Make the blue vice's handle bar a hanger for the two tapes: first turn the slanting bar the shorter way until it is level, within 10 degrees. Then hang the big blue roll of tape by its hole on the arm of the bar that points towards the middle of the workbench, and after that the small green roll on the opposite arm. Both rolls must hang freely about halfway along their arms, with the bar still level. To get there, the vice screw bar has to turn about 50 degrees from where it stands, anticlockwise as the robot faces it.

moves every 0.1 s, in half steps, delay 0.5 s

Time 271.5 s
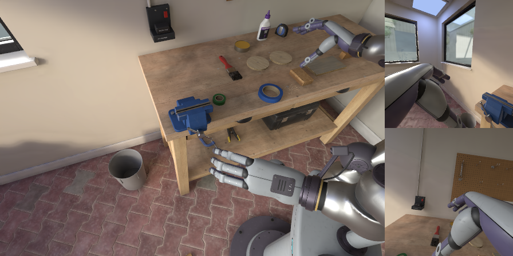C553 R593600411441572537494451587105t516488636i528615637m505616638r482616634 L529613310467568566592539507106t517512636i528385637m505384638r482384634

hold
L494508508501498496500
L485522519503494490500
L476534529505490484500
L469542534509488479500
L463550542512484476500
L461556545513482475500
L460560550514480473500
L457560550516480474500
L457560550516480474500
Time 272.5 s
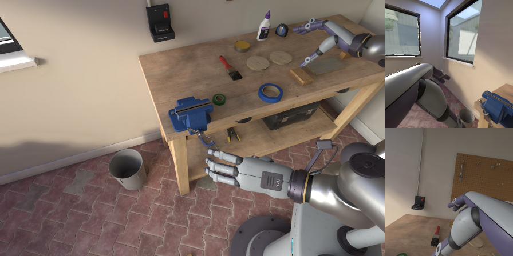C553 R593600411441572537494451587105t516488636i528615637m505616638r482616634 L525618315470569566595530512106t517512636i528385637m505384638r482384634

L459558547516480477500
L463556545516480480500
L466552542515480481500
L470544537515482484500
L473538533514486486500
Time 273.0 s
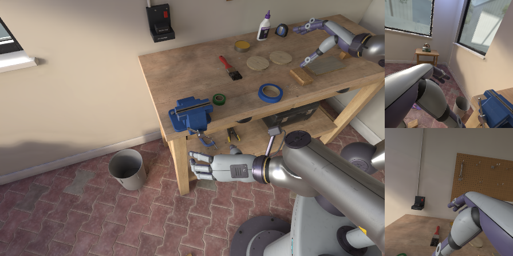C553 R593600411441572537494451587105t516488636i528615637m505616638r482616634 L514634328475567570595503531106t517512636i528385637m506384638r482384634

L476534527512486489500
L481530523510488490500
L489520517508492494500
L493508505
hold
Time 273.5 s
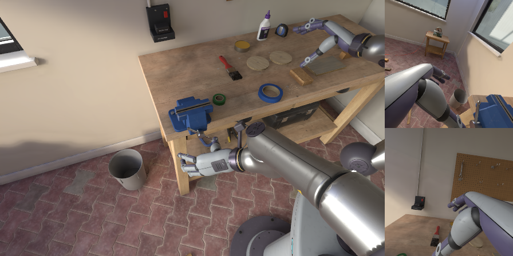C553 R593600411441572537494451587105t516488636i528615637m506616638r482616634 L505648340474561575586480546106t517512636i528385637m506384638r482384634

hold
L499500504
L490504518
L480510530
L474512538
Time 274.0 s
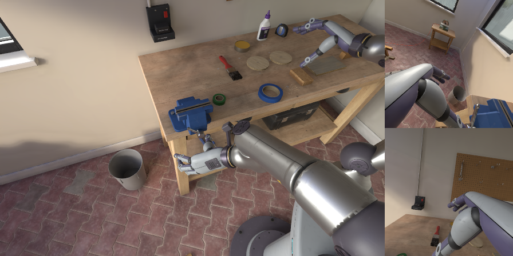C553 R593600411441572537494451587105t516488636i528615637m506616638r482616634 L501653344472557577581472551106t517512636i528385637m505384638r482384634

L474512541
L477512538
L479512532
L480510525
L479512519
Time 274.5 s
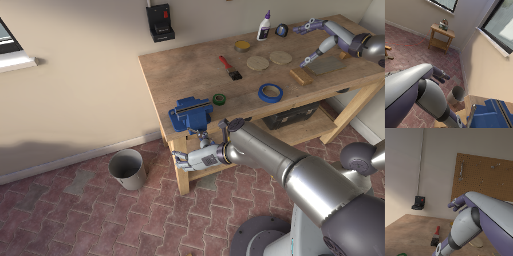C553 R593600411441572537494451587105t516488636i528615637m505616638r482616634 L499654349472558577581472551106t517512636i528385637m505384638r482384634

L478514511
L476514504
L476516498
L479518494
L479522491
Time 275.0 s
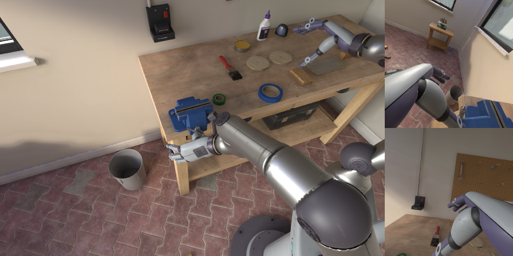C553 R593600411441572537494451587105t516488636i528615637m506616638r482616634 L492658358472558577581472551106t517512636i528385637m505384638r482384634

L479524491t500495502
L482526493t499493502
L485528496
L488526496t499492503
L491522495t499492503
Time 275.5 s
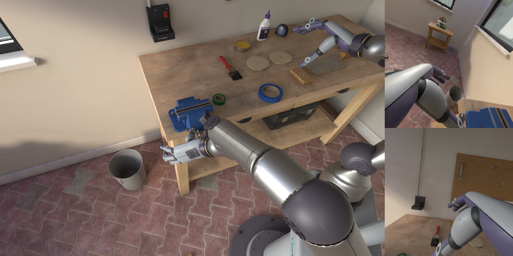C553 R593600411441572537494451587105t516488636i528615637m505616638r482616634 L487662358472557577582472550106t517517634i528385637m505384638r482384634

L496514499t498492502
hold
L500502500
hold
Lt498499500
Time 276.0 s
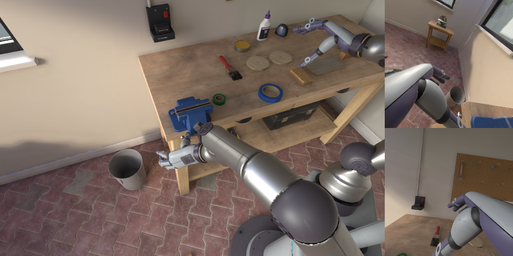C553 R593600411441572537494451587105t516488636i528615637m505616638r482616634 L483668357472557577581471551106t518514635i528385637m505384638r482384634

Rt500496499i501506498m500502499 L500500500t498500500
Rt500487494i502515493m500511494r499506497 Lt497501500
Rt500479488i503523485m500521486r499514492 Lt497501499
Rt500477484i502521483m500522483r498521485 Lt497502499
Rt503483486i502516484m500519483r498521483 Lt498501499
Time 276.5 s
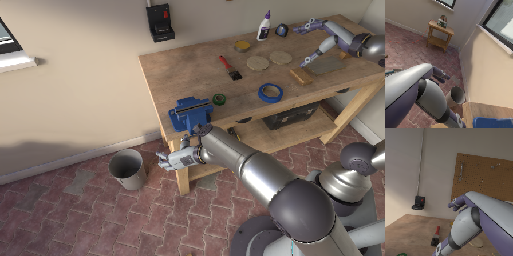C553 R593600411441572537494451587105t516488636i528615637m505616638r482616634 L482669357472557577581472551106t517508637i528385637m505384638r482384634

Rt501491490i501508490r499513488
Rt498496495m500506494r499507493 Lt499501500
Rt498499498i500501498r499505495
R500502500t499501500i499496504m500497503r500497503 L501498498t499501500
R502508501495504503500t500507506i499490509m500491509r501490509 L500486490
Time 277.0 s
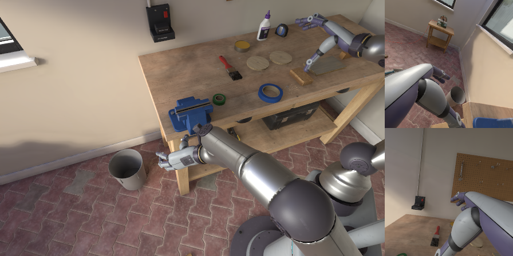C553 R593600411441572537494451587105t517465622i531639622m505637623r481633623 L482669356472557577581472551106t516511636i528385637m506384638r482384634

R503516503487508507500t500510510i499488511m500488511r501488511 L499472479
R505524504481512510500t500512510i499487510m500488510r501488510 L489468466500496500500t501500500
R506530505478516511500t500511508m500489508r501495504 L475468454502492501500
R507536504477520512500t500508505i499495504m500495504r501495504 L459476443503488500500
R507538504476522514500t500503502i500497503m500496503 L447482436503484500500
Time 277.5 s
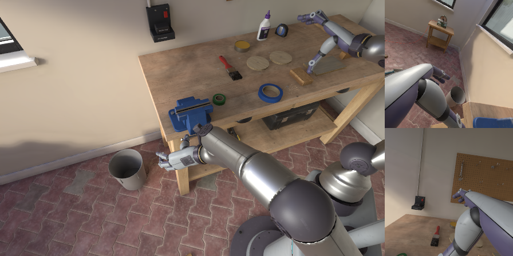C553 R593600411441572537495451587105t516460616i532642617m505644616r480642615 L483669356472558577581472551106t515512636i528385637m506384638r482384634

R508540506476524514500t500498498 L439486429504482501500
R509542505476526514500t500498498 L434486426504482501500
R509544505479528514500t500499499 L433484424504482501500
R509546505480528512500t500502502 L433484424506482502500
R509548505481530510500t500502501i500497501m500498501 L434486426505482504500
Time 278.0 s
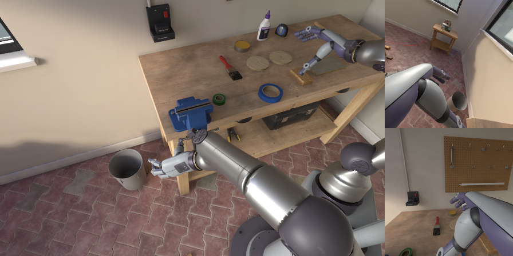C553 R594608411437571531512469594105t516475629i530628629m505629630r481628626 L476661344467556575578471556106t516512636i528385637m506384638r482384634

R507548504483532512500t501500500i500499500m500500501 L436486427505482504500
R507552504486534511500t500501500i500500499 L434486426505480504500
R509554502489534507500m500501500 L436486427505480504500
R507560504493536505500t500501501i500501500 L437486428503482505500
R506562502497536503500 L439486432505482507500
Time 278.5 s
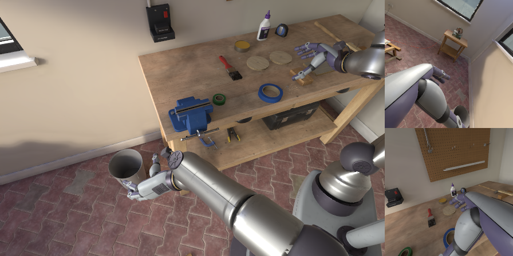C553 R596620413436569532538492592105t516475629i530626631m505627631r481627628 L457657324454552572568469567106t516512636i528385637m505384638r482384634

R506564502503536500500 L446488440505484507500
R507564504509534495500 L449490443503486505500
R509560502515528491500 L455490448502488504500
R507556501516522490500 L461490456502488504500
R504550501517516488500 L465494461503490505500
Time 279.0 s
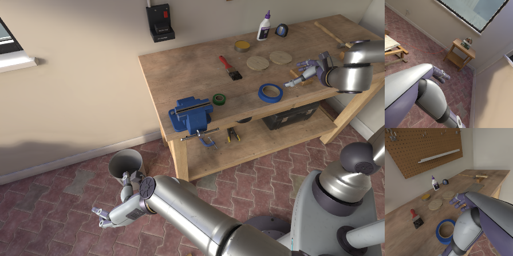C553 R599635414442568545565505576105t517477629i530626630m505627632r481627628 L439653304440548564557469576106t516512636i528385637m505384638r482384634

R504544501517512488500 L473494470502492504500
R504538501516508490500 L482496480500494503500
R503530503513504490500
R502516501
hold
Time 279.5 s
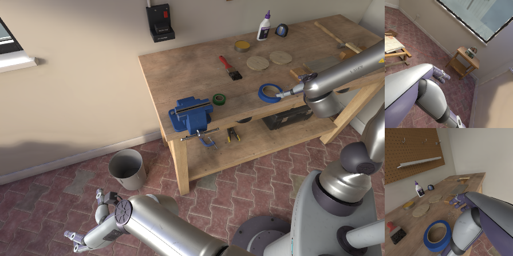C553 R602652416461563567583492556105t517477630i530626631m506627632r481627628 L425650289430542558548468582106t516512636i528385637m506384638r482384634

hold
hold
R493512518500502500500
R485524537
R478530549
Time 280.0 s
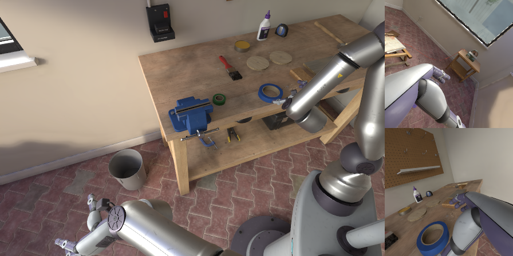C553 R602658416467559574584481552105t517477630i530626631m505627632r481627628 L423649287428541556546469583106t516512636i528385637m506384638r482384634

R476532555
R476534555 L500500500
R479532548
R481530539
R485528531
R488524524
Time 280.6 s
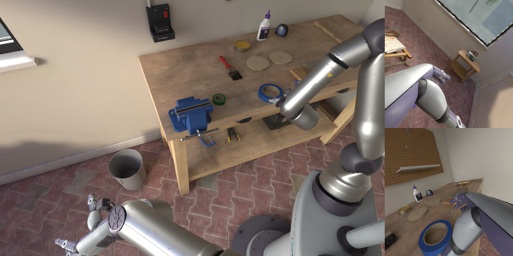C553 R600662423468559574584481551105t517477630i530626631m506627632r481627628 L423649287428541556546469583106t516512636i528385637m505384638r482384634

R493518518
R496508507
R500504503
hold
hold
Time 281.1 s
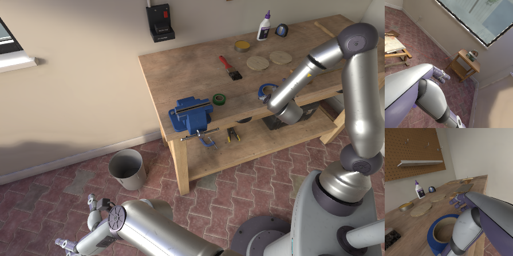C553 R594670435468559574584481551105t517477630i530626631m505627632r481627628 L423649287428541556546469583106t516512636i528385637m506384638r482384634

Rt502498501r500496504
Rt501507505r501487504
Rt500517507r501487504
Rt498516506r501487504
Rr501487502
Rt498506502r501487502
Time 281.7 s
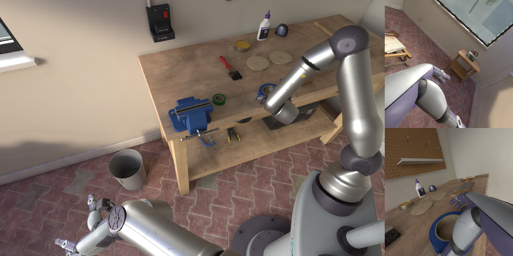C553 R593673438468559574584481551105t517477630i530626631m506627632r481627628 L423649287428541556546469583106t516512636i528385637m505384638r482384634

Rt498501500r501487502
Rt497499499r501487501
Rt497502499r501487501
Rt496504500r501487501
Rt496504501r501487501
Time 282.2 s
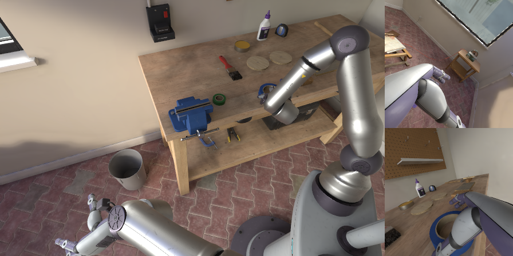C553 R593673438468559574584481551105t517490636i530626631m505627632r483612633 L423649287428541556546469583106t516512636i528385637m505384638r482384634

Rt497508502r501487500
R498498499
R498484499
R498466499
R497450495501498506500t503518505
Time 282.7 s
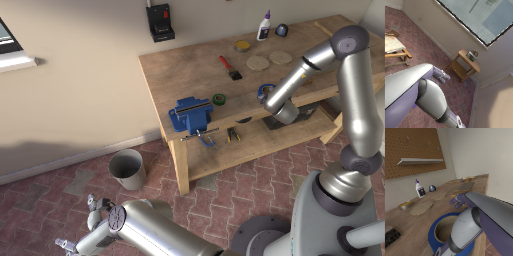C553 R593673438468559574584481551105t516486634i530626631m506627632r483604634 L423649287428541556546469583106t516512636i528385637m506384638r482384634

R491444485500496510500t504525506
R483456470498492519500
R474476459494488526500t499526505
R471488450493488531500t493523504
R469494449492488532500t491518503
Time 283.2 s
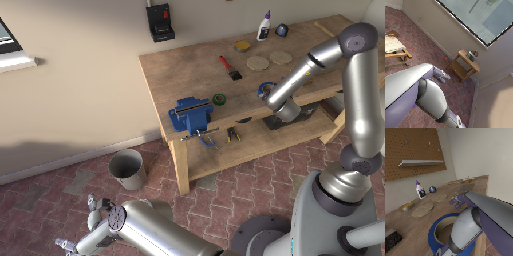C553 R593666437467558574584483551105t516485634i530626631m505627632r484602634 L423649287428541556547469583106t516512636i528385637m505384638r482384634

R468496448491488534500
R468498448491488534500
R468498448489488532500
R468498448488490531500
R468498448486490530500
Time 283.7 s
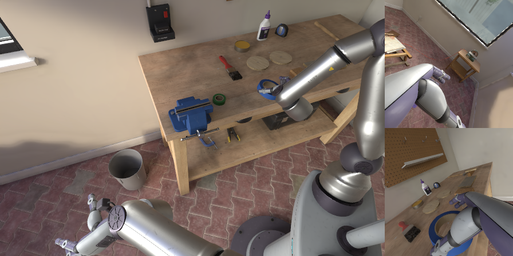C553 R586660427449553568581502558105t521495638i530626631m506627632r483611633 L423649287428541556546469583106t516512636i528385637m505384638r482384634

R465498445483490530500
R466496447482490532500
R466496447480490530500
R465496445479492529500
R463498447480494528500
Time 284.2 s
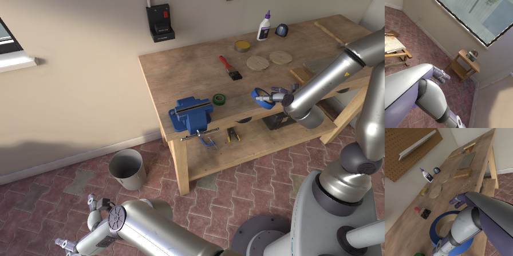C553 R575658411427539557568534564105t518494638i530626631m506627632r483611633 L423649287428541556546469583106t516512636i528385637m506384638r482384634

R460500447479494526500
R462504448477494525500
R464506453474498525500
R463508454471500523500
R462512458471504520500
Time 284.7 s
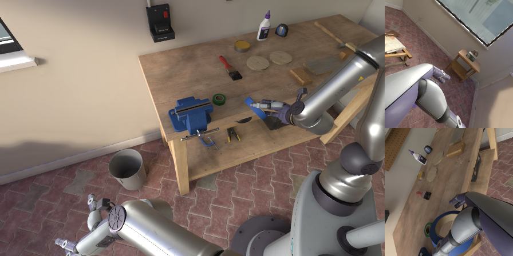C553 R566657397415527546552560560105t518494638i530626631m506627632r483611633 L423649287428541556546469583106t516512636i528385637m506384638r482384634

R461516463470506517500
R462520471472508516500
R464522478472512516500
R466526485473514511500
R469526490474514510500
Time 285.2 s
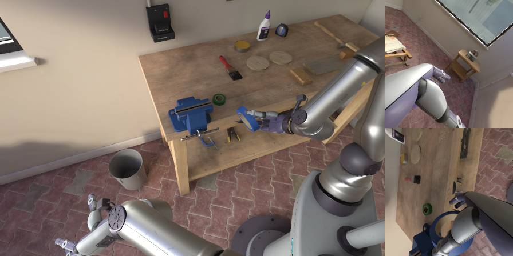C553 R556658384410516540534583544105t518494638i530626631m505627632r483611633 L423649287428541556546469583106t516512636i528385637m506384638r482384634

R473526496478514508500
R477526499481514505500
R482526503483512505500
R485522506486512504500
R485520506487510503500
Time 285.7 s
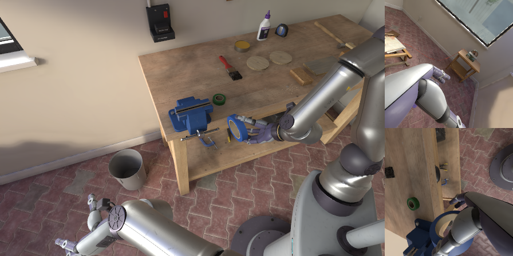C553 R546664377413515546525595517105t518494638i530626631m505627632r483611633 L423649287428541556546469583106t516512636i528385637m506384638r482384634

R488516506490510502500
R495510503494506501500
hold
hold
R500500500
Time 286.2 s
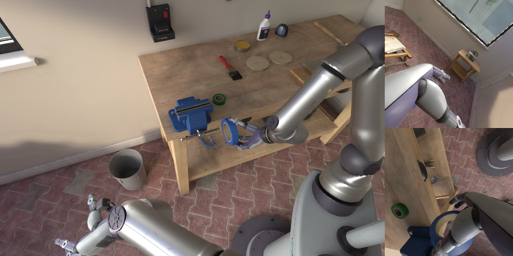C553 R540671378418518554521598498105t518494638i530626631m506627632r483611633 L423649287428541556546469583106t516512636i528385637m506384638r482384634

R497500500
R486498499499498502500
R473496499499496502500
R466498498500496500500
R464500497500496500500
R463502495500496500500
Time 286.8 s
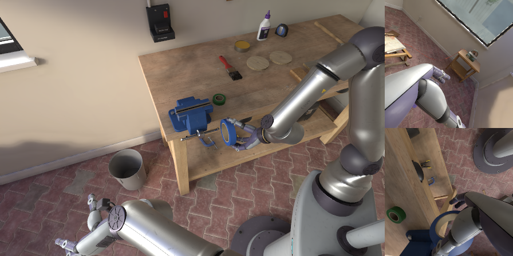C553 R539673379420520556520598494105t518494638i530626631m505627632r483611633 L423649287428541556546469583106t516512636i528385637m506384638r482384634

R464504494500496500500
R465508492
R468510495
R476512498
R486514499
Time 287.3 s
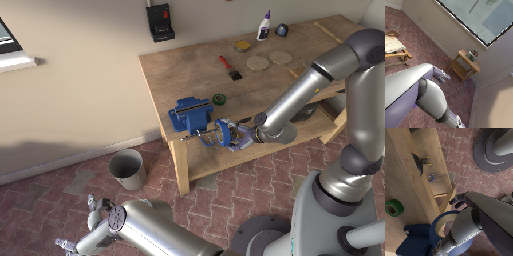C553 R532672378418520554520598494105t518494638i530626631m506627632r483611633 L423649287428541556546469583106t516512636i528385637m505384638r482384634

R493510499
hold
R500500500500498500500
hold
hold
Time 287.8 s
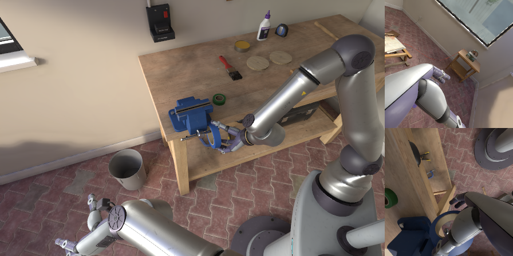C553 R523675377417520553520598494105t518494638i530626631m506627632r483611633 L423649287428541556546469583106t516512636i528385637m505384638r482384634

Rt501493498r499507499
Rt504482494r499513496
Rt506473489r499513496
Rt503477490r499513495
Rt498490495r499509497
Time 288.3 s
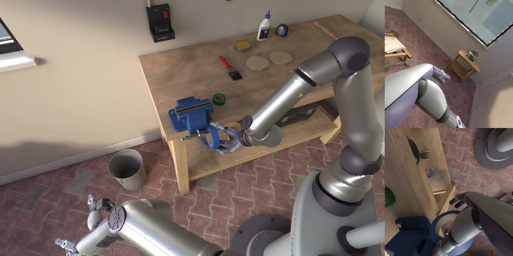C553 R522676377417520552520598494105t518494638i530626631m505627632r483611633 L423649287428541556546469583106t516512636i528385637m505384638r482384634

Rt495499499r499505499
Rr500503500
Rr500503500
Rr500503499
Rr500504499
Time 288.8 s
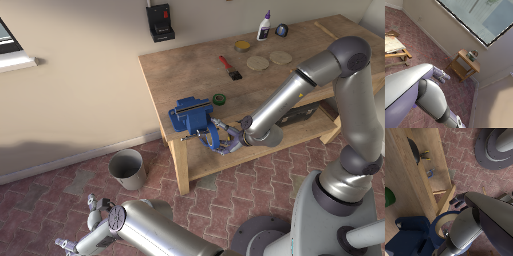C553 R522676377417520552520598494105t523473630i530626631m506627632r481627628 L423649287428541556546469583106t516512636i528385637m506384638r482384634

Rr500504498
Rr500504499
R504500501t498517507i500497502m500496502r502482507
R526500503t498522508i499491505m500491505r502475508
R547498505503500500500t499524507i499488507m500487506r503472506
R559490504510494498500i499488505m500488504
R560482505518486494500t500506501i499488503m500489502r501491500
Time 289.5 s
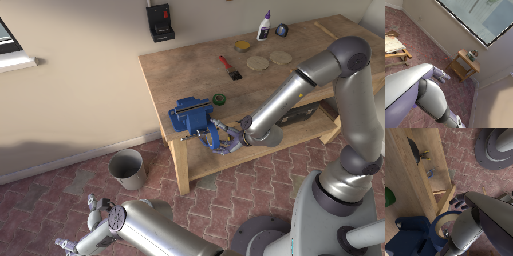C553 R522676377417520552520598494105t518471629i530626631m505627632r480636626 L423649287428541556546469583106t516512636i528385637m506384638r482384634

R553474507522482492500t500498500i499490501m500489501r501494500
R542472506526482490500t500484495i499489500m500488500r501494500
R533470504529480490500t500490497i500499500m500499500r500499500
R529470503528480491500t500506502i500495501m500499500r500499500
R529470503528480491500t500502502i500498500m500497500r500498500
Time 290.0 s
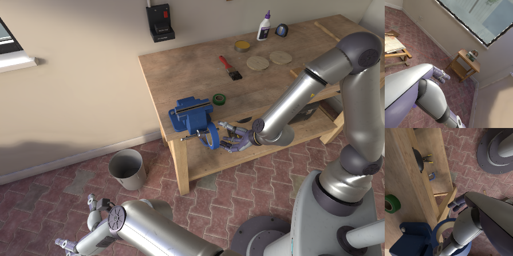C553 R533674378415518550521598500099t517497637i528612638m506613638r483606634 L423649287428541556547469583106t516512636i528385637m505384638r482384634

R527470504529482490500t500506502i500498500m500495500
R526472506530482491500t500505500i500500499m500495500
R524474509530484491500t500512500i500498499r500499500
R517476514532486490500t500510500
R510476519530488488500t500507501i500495500m500496499
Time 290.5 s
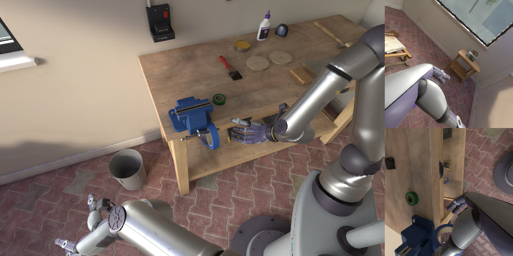C553 R543666378408515537527592528095t516491636i527602639m505604638r484602634 L423649287428541556547469583106t516512636i528385637m506384638r482384634

R505478522530490488500t501519500i499487500m500493499
R504480524531492487500t500499500i500499500m500500499
R503486525531494484500t500506499i500497500m500499500
R504492527530494483500t499492499i501507500m500504501
R506498528529494480500t500496499
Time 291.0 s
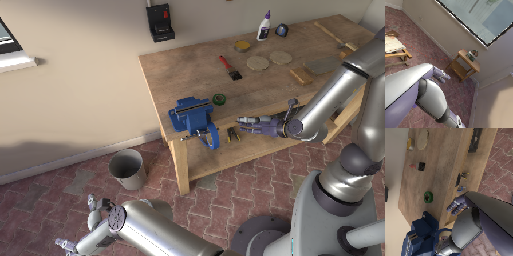C553 R549659380405515527529577557079t517503637i527598638m505598638r484599634 L423649287428541556547469583106t516512636i528385637m505384638r482384634

R507502529529496480500
R504502529529498480500
R500502531528498479500
R493500533528498479500
R492502535528500479500
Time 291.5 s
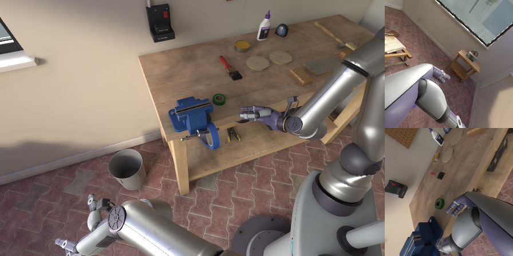C553 R550656387406523525533553578070t516509637i526595638m506596638r484599634 L423649287428541556547469583106t516512636i528385637m505384638r482384634

R491502536526502477500
R490504538527502476500
R490504538527502476500
R488506537525504476500
R488506534522504479500
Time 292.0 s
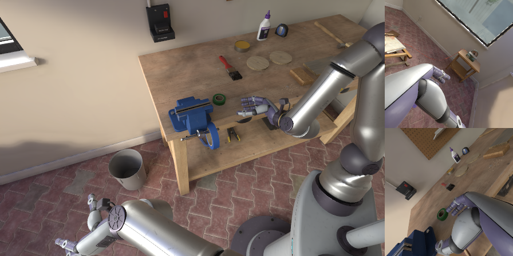C553 R550657396411534529538522590076t517505637i527597638m505598638r484599634 L423649287428541556546469583106t516512636i528385637m505384638r482384634

R488506531521504481500
R490506528517504483500
R490504525515504484500
R492504522514502486500
R493506518512502489500
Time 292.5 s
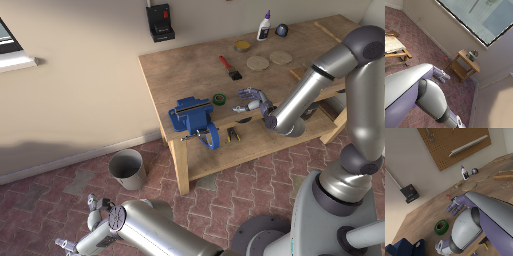C553 R548658407421545541542491590076t517505637i527598638m505598638r484599634 L423649287428541556546469583106t516512636i528385637m506384638r482384634

R497502510
R499500504
hold
hold
R487510510
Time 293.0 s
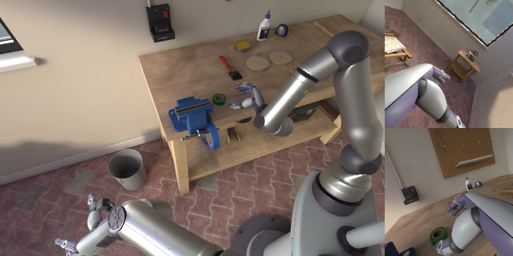C553 R546660414429550550541471587076t517505637i527598638m506598638r484599634 L423649287428541556546469583106t516512636i528385637m505384638r482384634

R472520521
R463526529
R460526530
R460528530
R466528526
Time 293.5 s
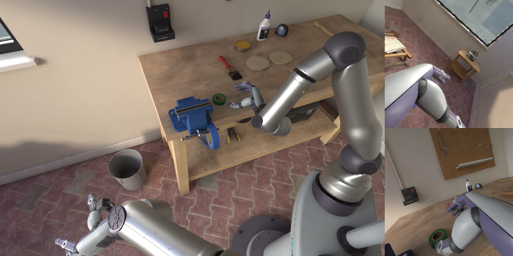C553 R545660415430550551541469586076t517505637i527598638m505598638r484599634 L423649287428541556547469583106t516512636i528385637m506384638r482384634

R472526521
R478524518
R484520513
R488516508
R493510505
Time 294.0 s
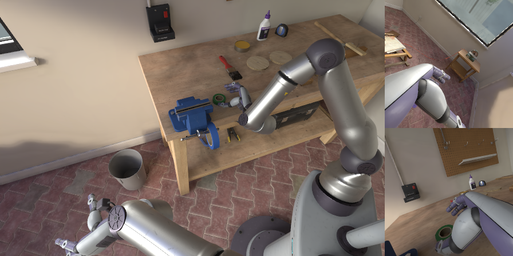C553 R535667423430550551541469586076t517505637i527598638m505598638r484599634 L423649287428541556546469583106t516512636i528385637m506384638r482384634

hold
R500500500
hold
Rt500510500r501492500
Rt500521500r501490500
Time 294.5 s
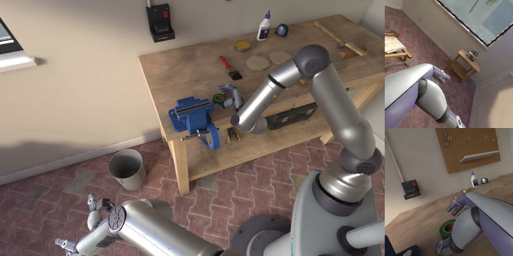C553 R530673427430550551541469586076t517505637i527598638m506598638r484599634 L423649287428541556546469583106t516512636i528385637m506384638r482384634

Rr501493501
Rr501495502
Rt500505500r501495502
Rt499506500
Rt499509499r501492500
R500500500t498510498
Rt497508498
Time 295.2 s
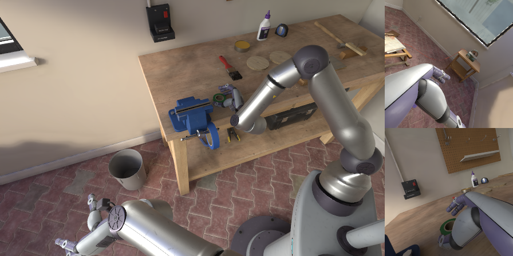C553 R530673427430550551541469586060t517521637i527598638m506598638r485590634 L423649287428541556546469583106t516512636i528385637m506384638r482384634

Rt496507499
Rt495506499
hold
hold
R500482500
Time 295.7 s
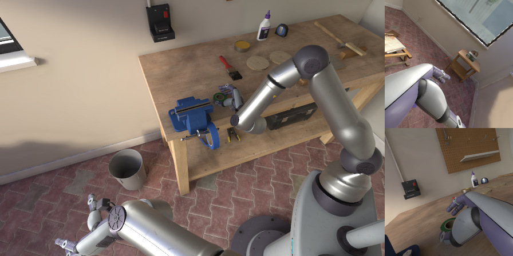C553 R530673427430550552541469586055t517526637i527598638m505598638r485590636 L423649287428541556546469583106t516512636i528385637m506384638r482384634

R500462500
R502446491
R505440478497498500500
R512448453492494504500
R521458430488492508500
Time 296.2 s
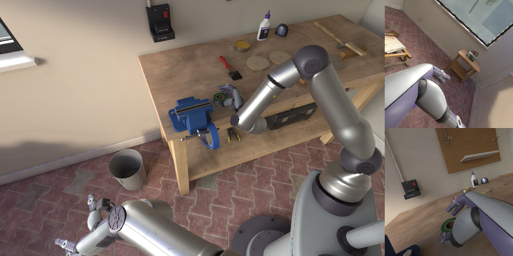C553 R530673427430550551541469586056t515525637i527598638m505598638r485590636 L423649287428541556546469583106t516512636i528385637m506384638r482384634

R525468412484490510500
R527472406484488510500
R527474406486488511500
R527474403484486513500
R528474402484484513500
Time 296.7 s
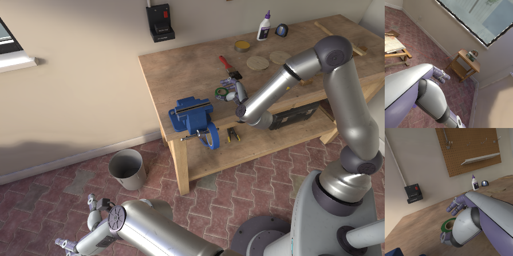C553 R532659420428550548540473588056t515525637i527598638m506598638r485590636 L423649287428541556547469583106t516512636i528385637m506384638r482384634

R528476402484484513500
R526476402484482513500
R521476401484482513500
R507482403481484513500
R494488400479486514500
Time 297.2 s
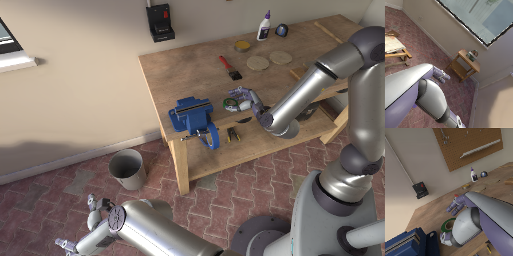C553 R538652396419548534532488594056t515525637i527598638m505598638r485590636 L423649287428541556547469583106t516512636i528385637m506384638r482384634

R473496403476494514500
R454504408474500513500
R433512417473508511500
R423518430473516511500
R413526442471520513500
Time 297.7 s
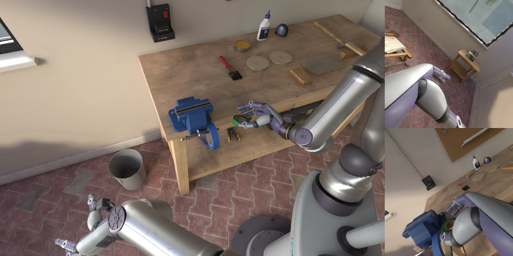C553 R544646369410541515519506598056t515525637i527598638m506598638r485590636 L423649287428541556547469583106t516512636i528385637m506384638r482384634

R410528452471520513500
R410528458471520513500
R415528462473520514500
R420526468476522514500
R425526475475522515500
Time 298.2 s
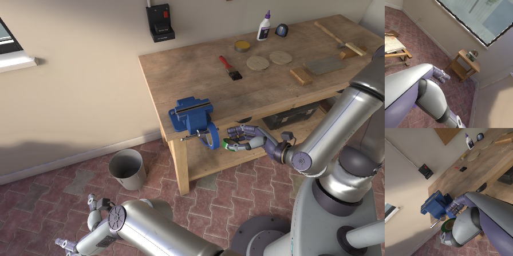C553 R530647346406533510521531593056t515525637i527598638m505598638r485590636 L423649287428541556546469583106t516512636i528385637m505384638r482384634

R433524484475522515500
R441522493475522515500
R449520502476522514500
R457518511477524512500
R464518519477524512500
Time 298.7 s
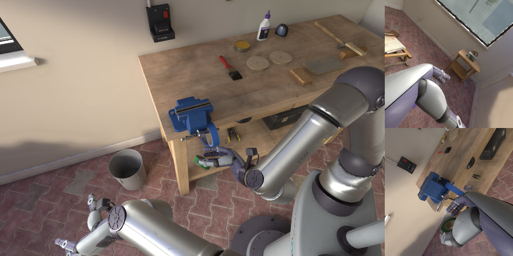C553 R507654335406525523533556576056t515525637i527598638m506598638r485590636 L423649287428541556546469583106t516512636i528385637m506384638r482384634

R469516529476524514500
R474514538477526512500
R480512543478526511500
R488512550480526509500
R494510552481524508500
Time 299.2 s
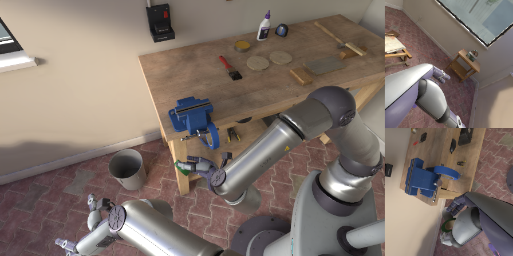C553 R492659334410519539539576553056t515525637i527598638m505598638r485590636 L423649287428541556546469583106t516512636i528385637m505384638r482384634

R495508553484522507500
R498506550487520507500
R502506545488518506500
R503504541489518507500
R502504533491514505500
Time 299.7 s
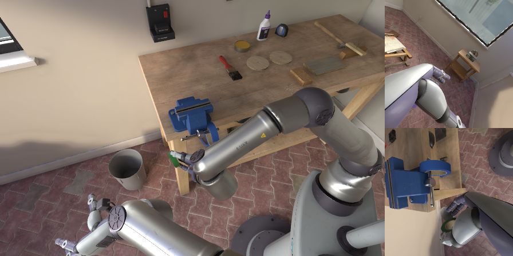C553 R486663346420520556539588525056t515525637i527598638m506598638r485590636 L423649287428541556546469583106t516512636i528385637m506384638r482384634

R501504527493512502500
R500502516
R499502504499502502500
R500500500
hold
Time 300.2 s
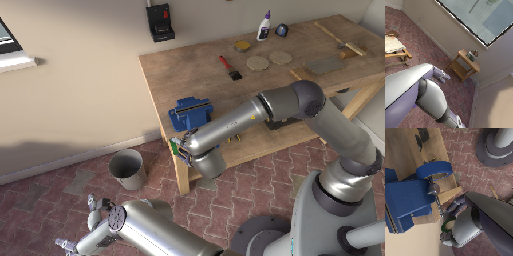C553 R486665360431523568536593505056t515525637i527598638m505598638r485590636 L423649287428541556547469583106t516512636i528385637m506384638r482384634

R503500500
R512498504500502500500
R521498509500502503500
R527500511500502503500
R528502510499504502500
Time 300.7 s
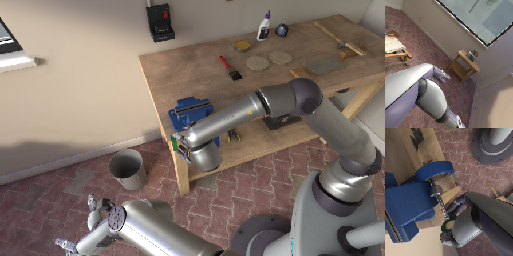C553 R486666363434524571535594501056t515525637i527598638m505598638r485590636 L423649287428541556546469583106t516512636i528385637m506384638r482384634

R528502510497504503500
R528502510
R528506510500502500500
R525508510500502500500
R521510509
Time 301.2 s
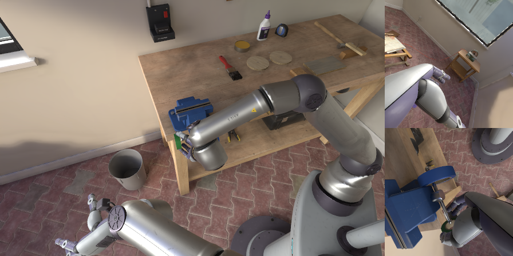C553 R491666365434523572534594500056t515525637i527598638m505598638r485590636 L423649287428541556547469583106t516512636i528385637m506384638r482384634

R516510505
R510508503
hold
hold
hold
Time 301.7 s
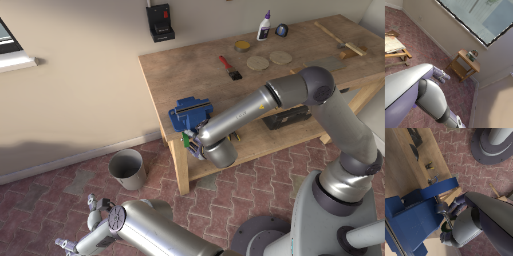C553 R498667368435523573532595499056t515525637i527598638m505598638r485590636 L423649287428541556547469583106t516512636i528385637m505384638r482384634

Rt504483500r499511500
Rt508475499
Rt508476499r499511500
Rt501482498r499507498
Rt496496500r500502498
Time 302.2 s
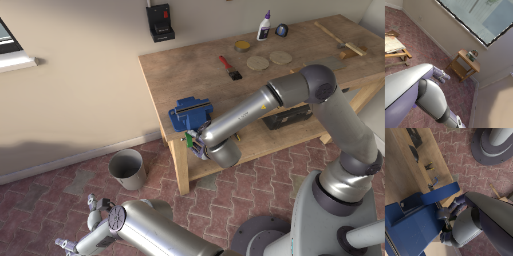C553 R500669368435523573532595499056t515525637i527598638m505598638r485590636 L423649287428541556546469583106t516512636i528385637m505384638r482384634

Rt495502500
Rr500498499
hold
Rt499501500
hold
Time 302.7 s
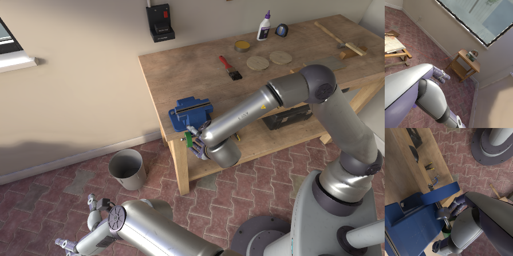C553 R500669368435523573532595499081t522500637i527598638m505598638r484602636 L423649287428541556546469583106t516512636i528385637m506384638r482384634

hold
R500496482
R499490463
R500486446
R502482437500498500500
R512476428503494500500
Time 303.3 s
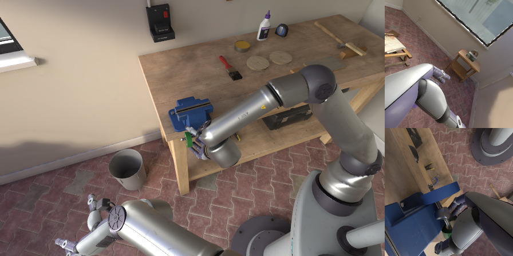C553 R500669368435523573532595499079t516502637i527598638m506598638r484601634 L423649287428541556546469583106t516512636i528385637m506384638r482384634

R522472425503490500500
R532468433504488498500
R536468439504484498500
R537470448503484500500
R534474455503486500500
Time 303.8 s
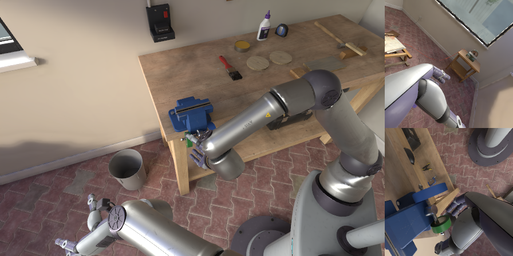C553 R501664353434522572532595500079t516502637i527598638m505598638r484601634 L423649287428541556546469583106t516512636i528385637m505384638r482384634

R529478464503488500500
R524482471503490500500
R514488483502494501500
R505496494500498500500
hold
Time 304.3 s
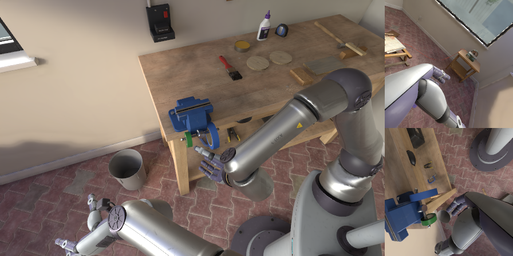C553 R510656337425521563532594508079t516502637i527598638m506598638r484601634 L423649287428541556547469583106t516512636i528385637m506384638r482384634

hold
hold
hold
hold
hold
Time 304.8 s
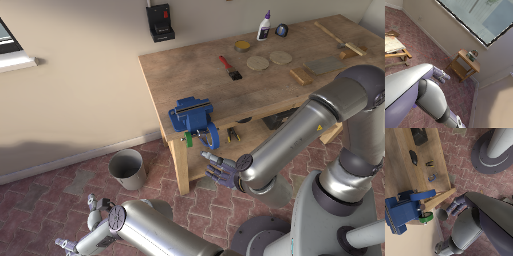C553 R513653333422520559532594510079t516502637i527598638m505598638r484601634 L423649287428541556547469583106t516512636i528385637m506384638r482384634

hold
hold
hold
hold
hold
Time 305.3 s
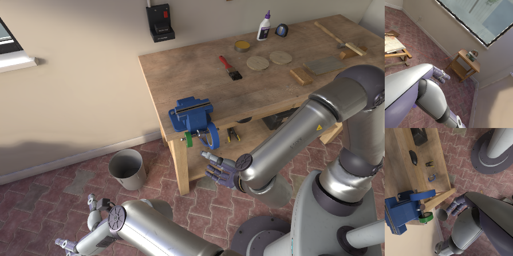C553 R513654333422520559532594510079t516502637i527598638m505598638r484601634 L423649287428541556546469583106t516512636i528385637m505384638r482384634

hold
hold
hold
hold
hold
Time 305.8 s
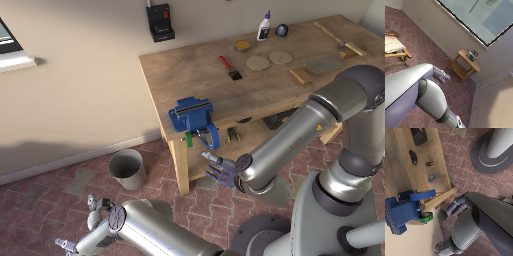C553 R513654333422520559532594510079t516502637i527598638m505598638r484601634 L423649287428541556546469583106t516512636i528385637m506384638r482384634

done
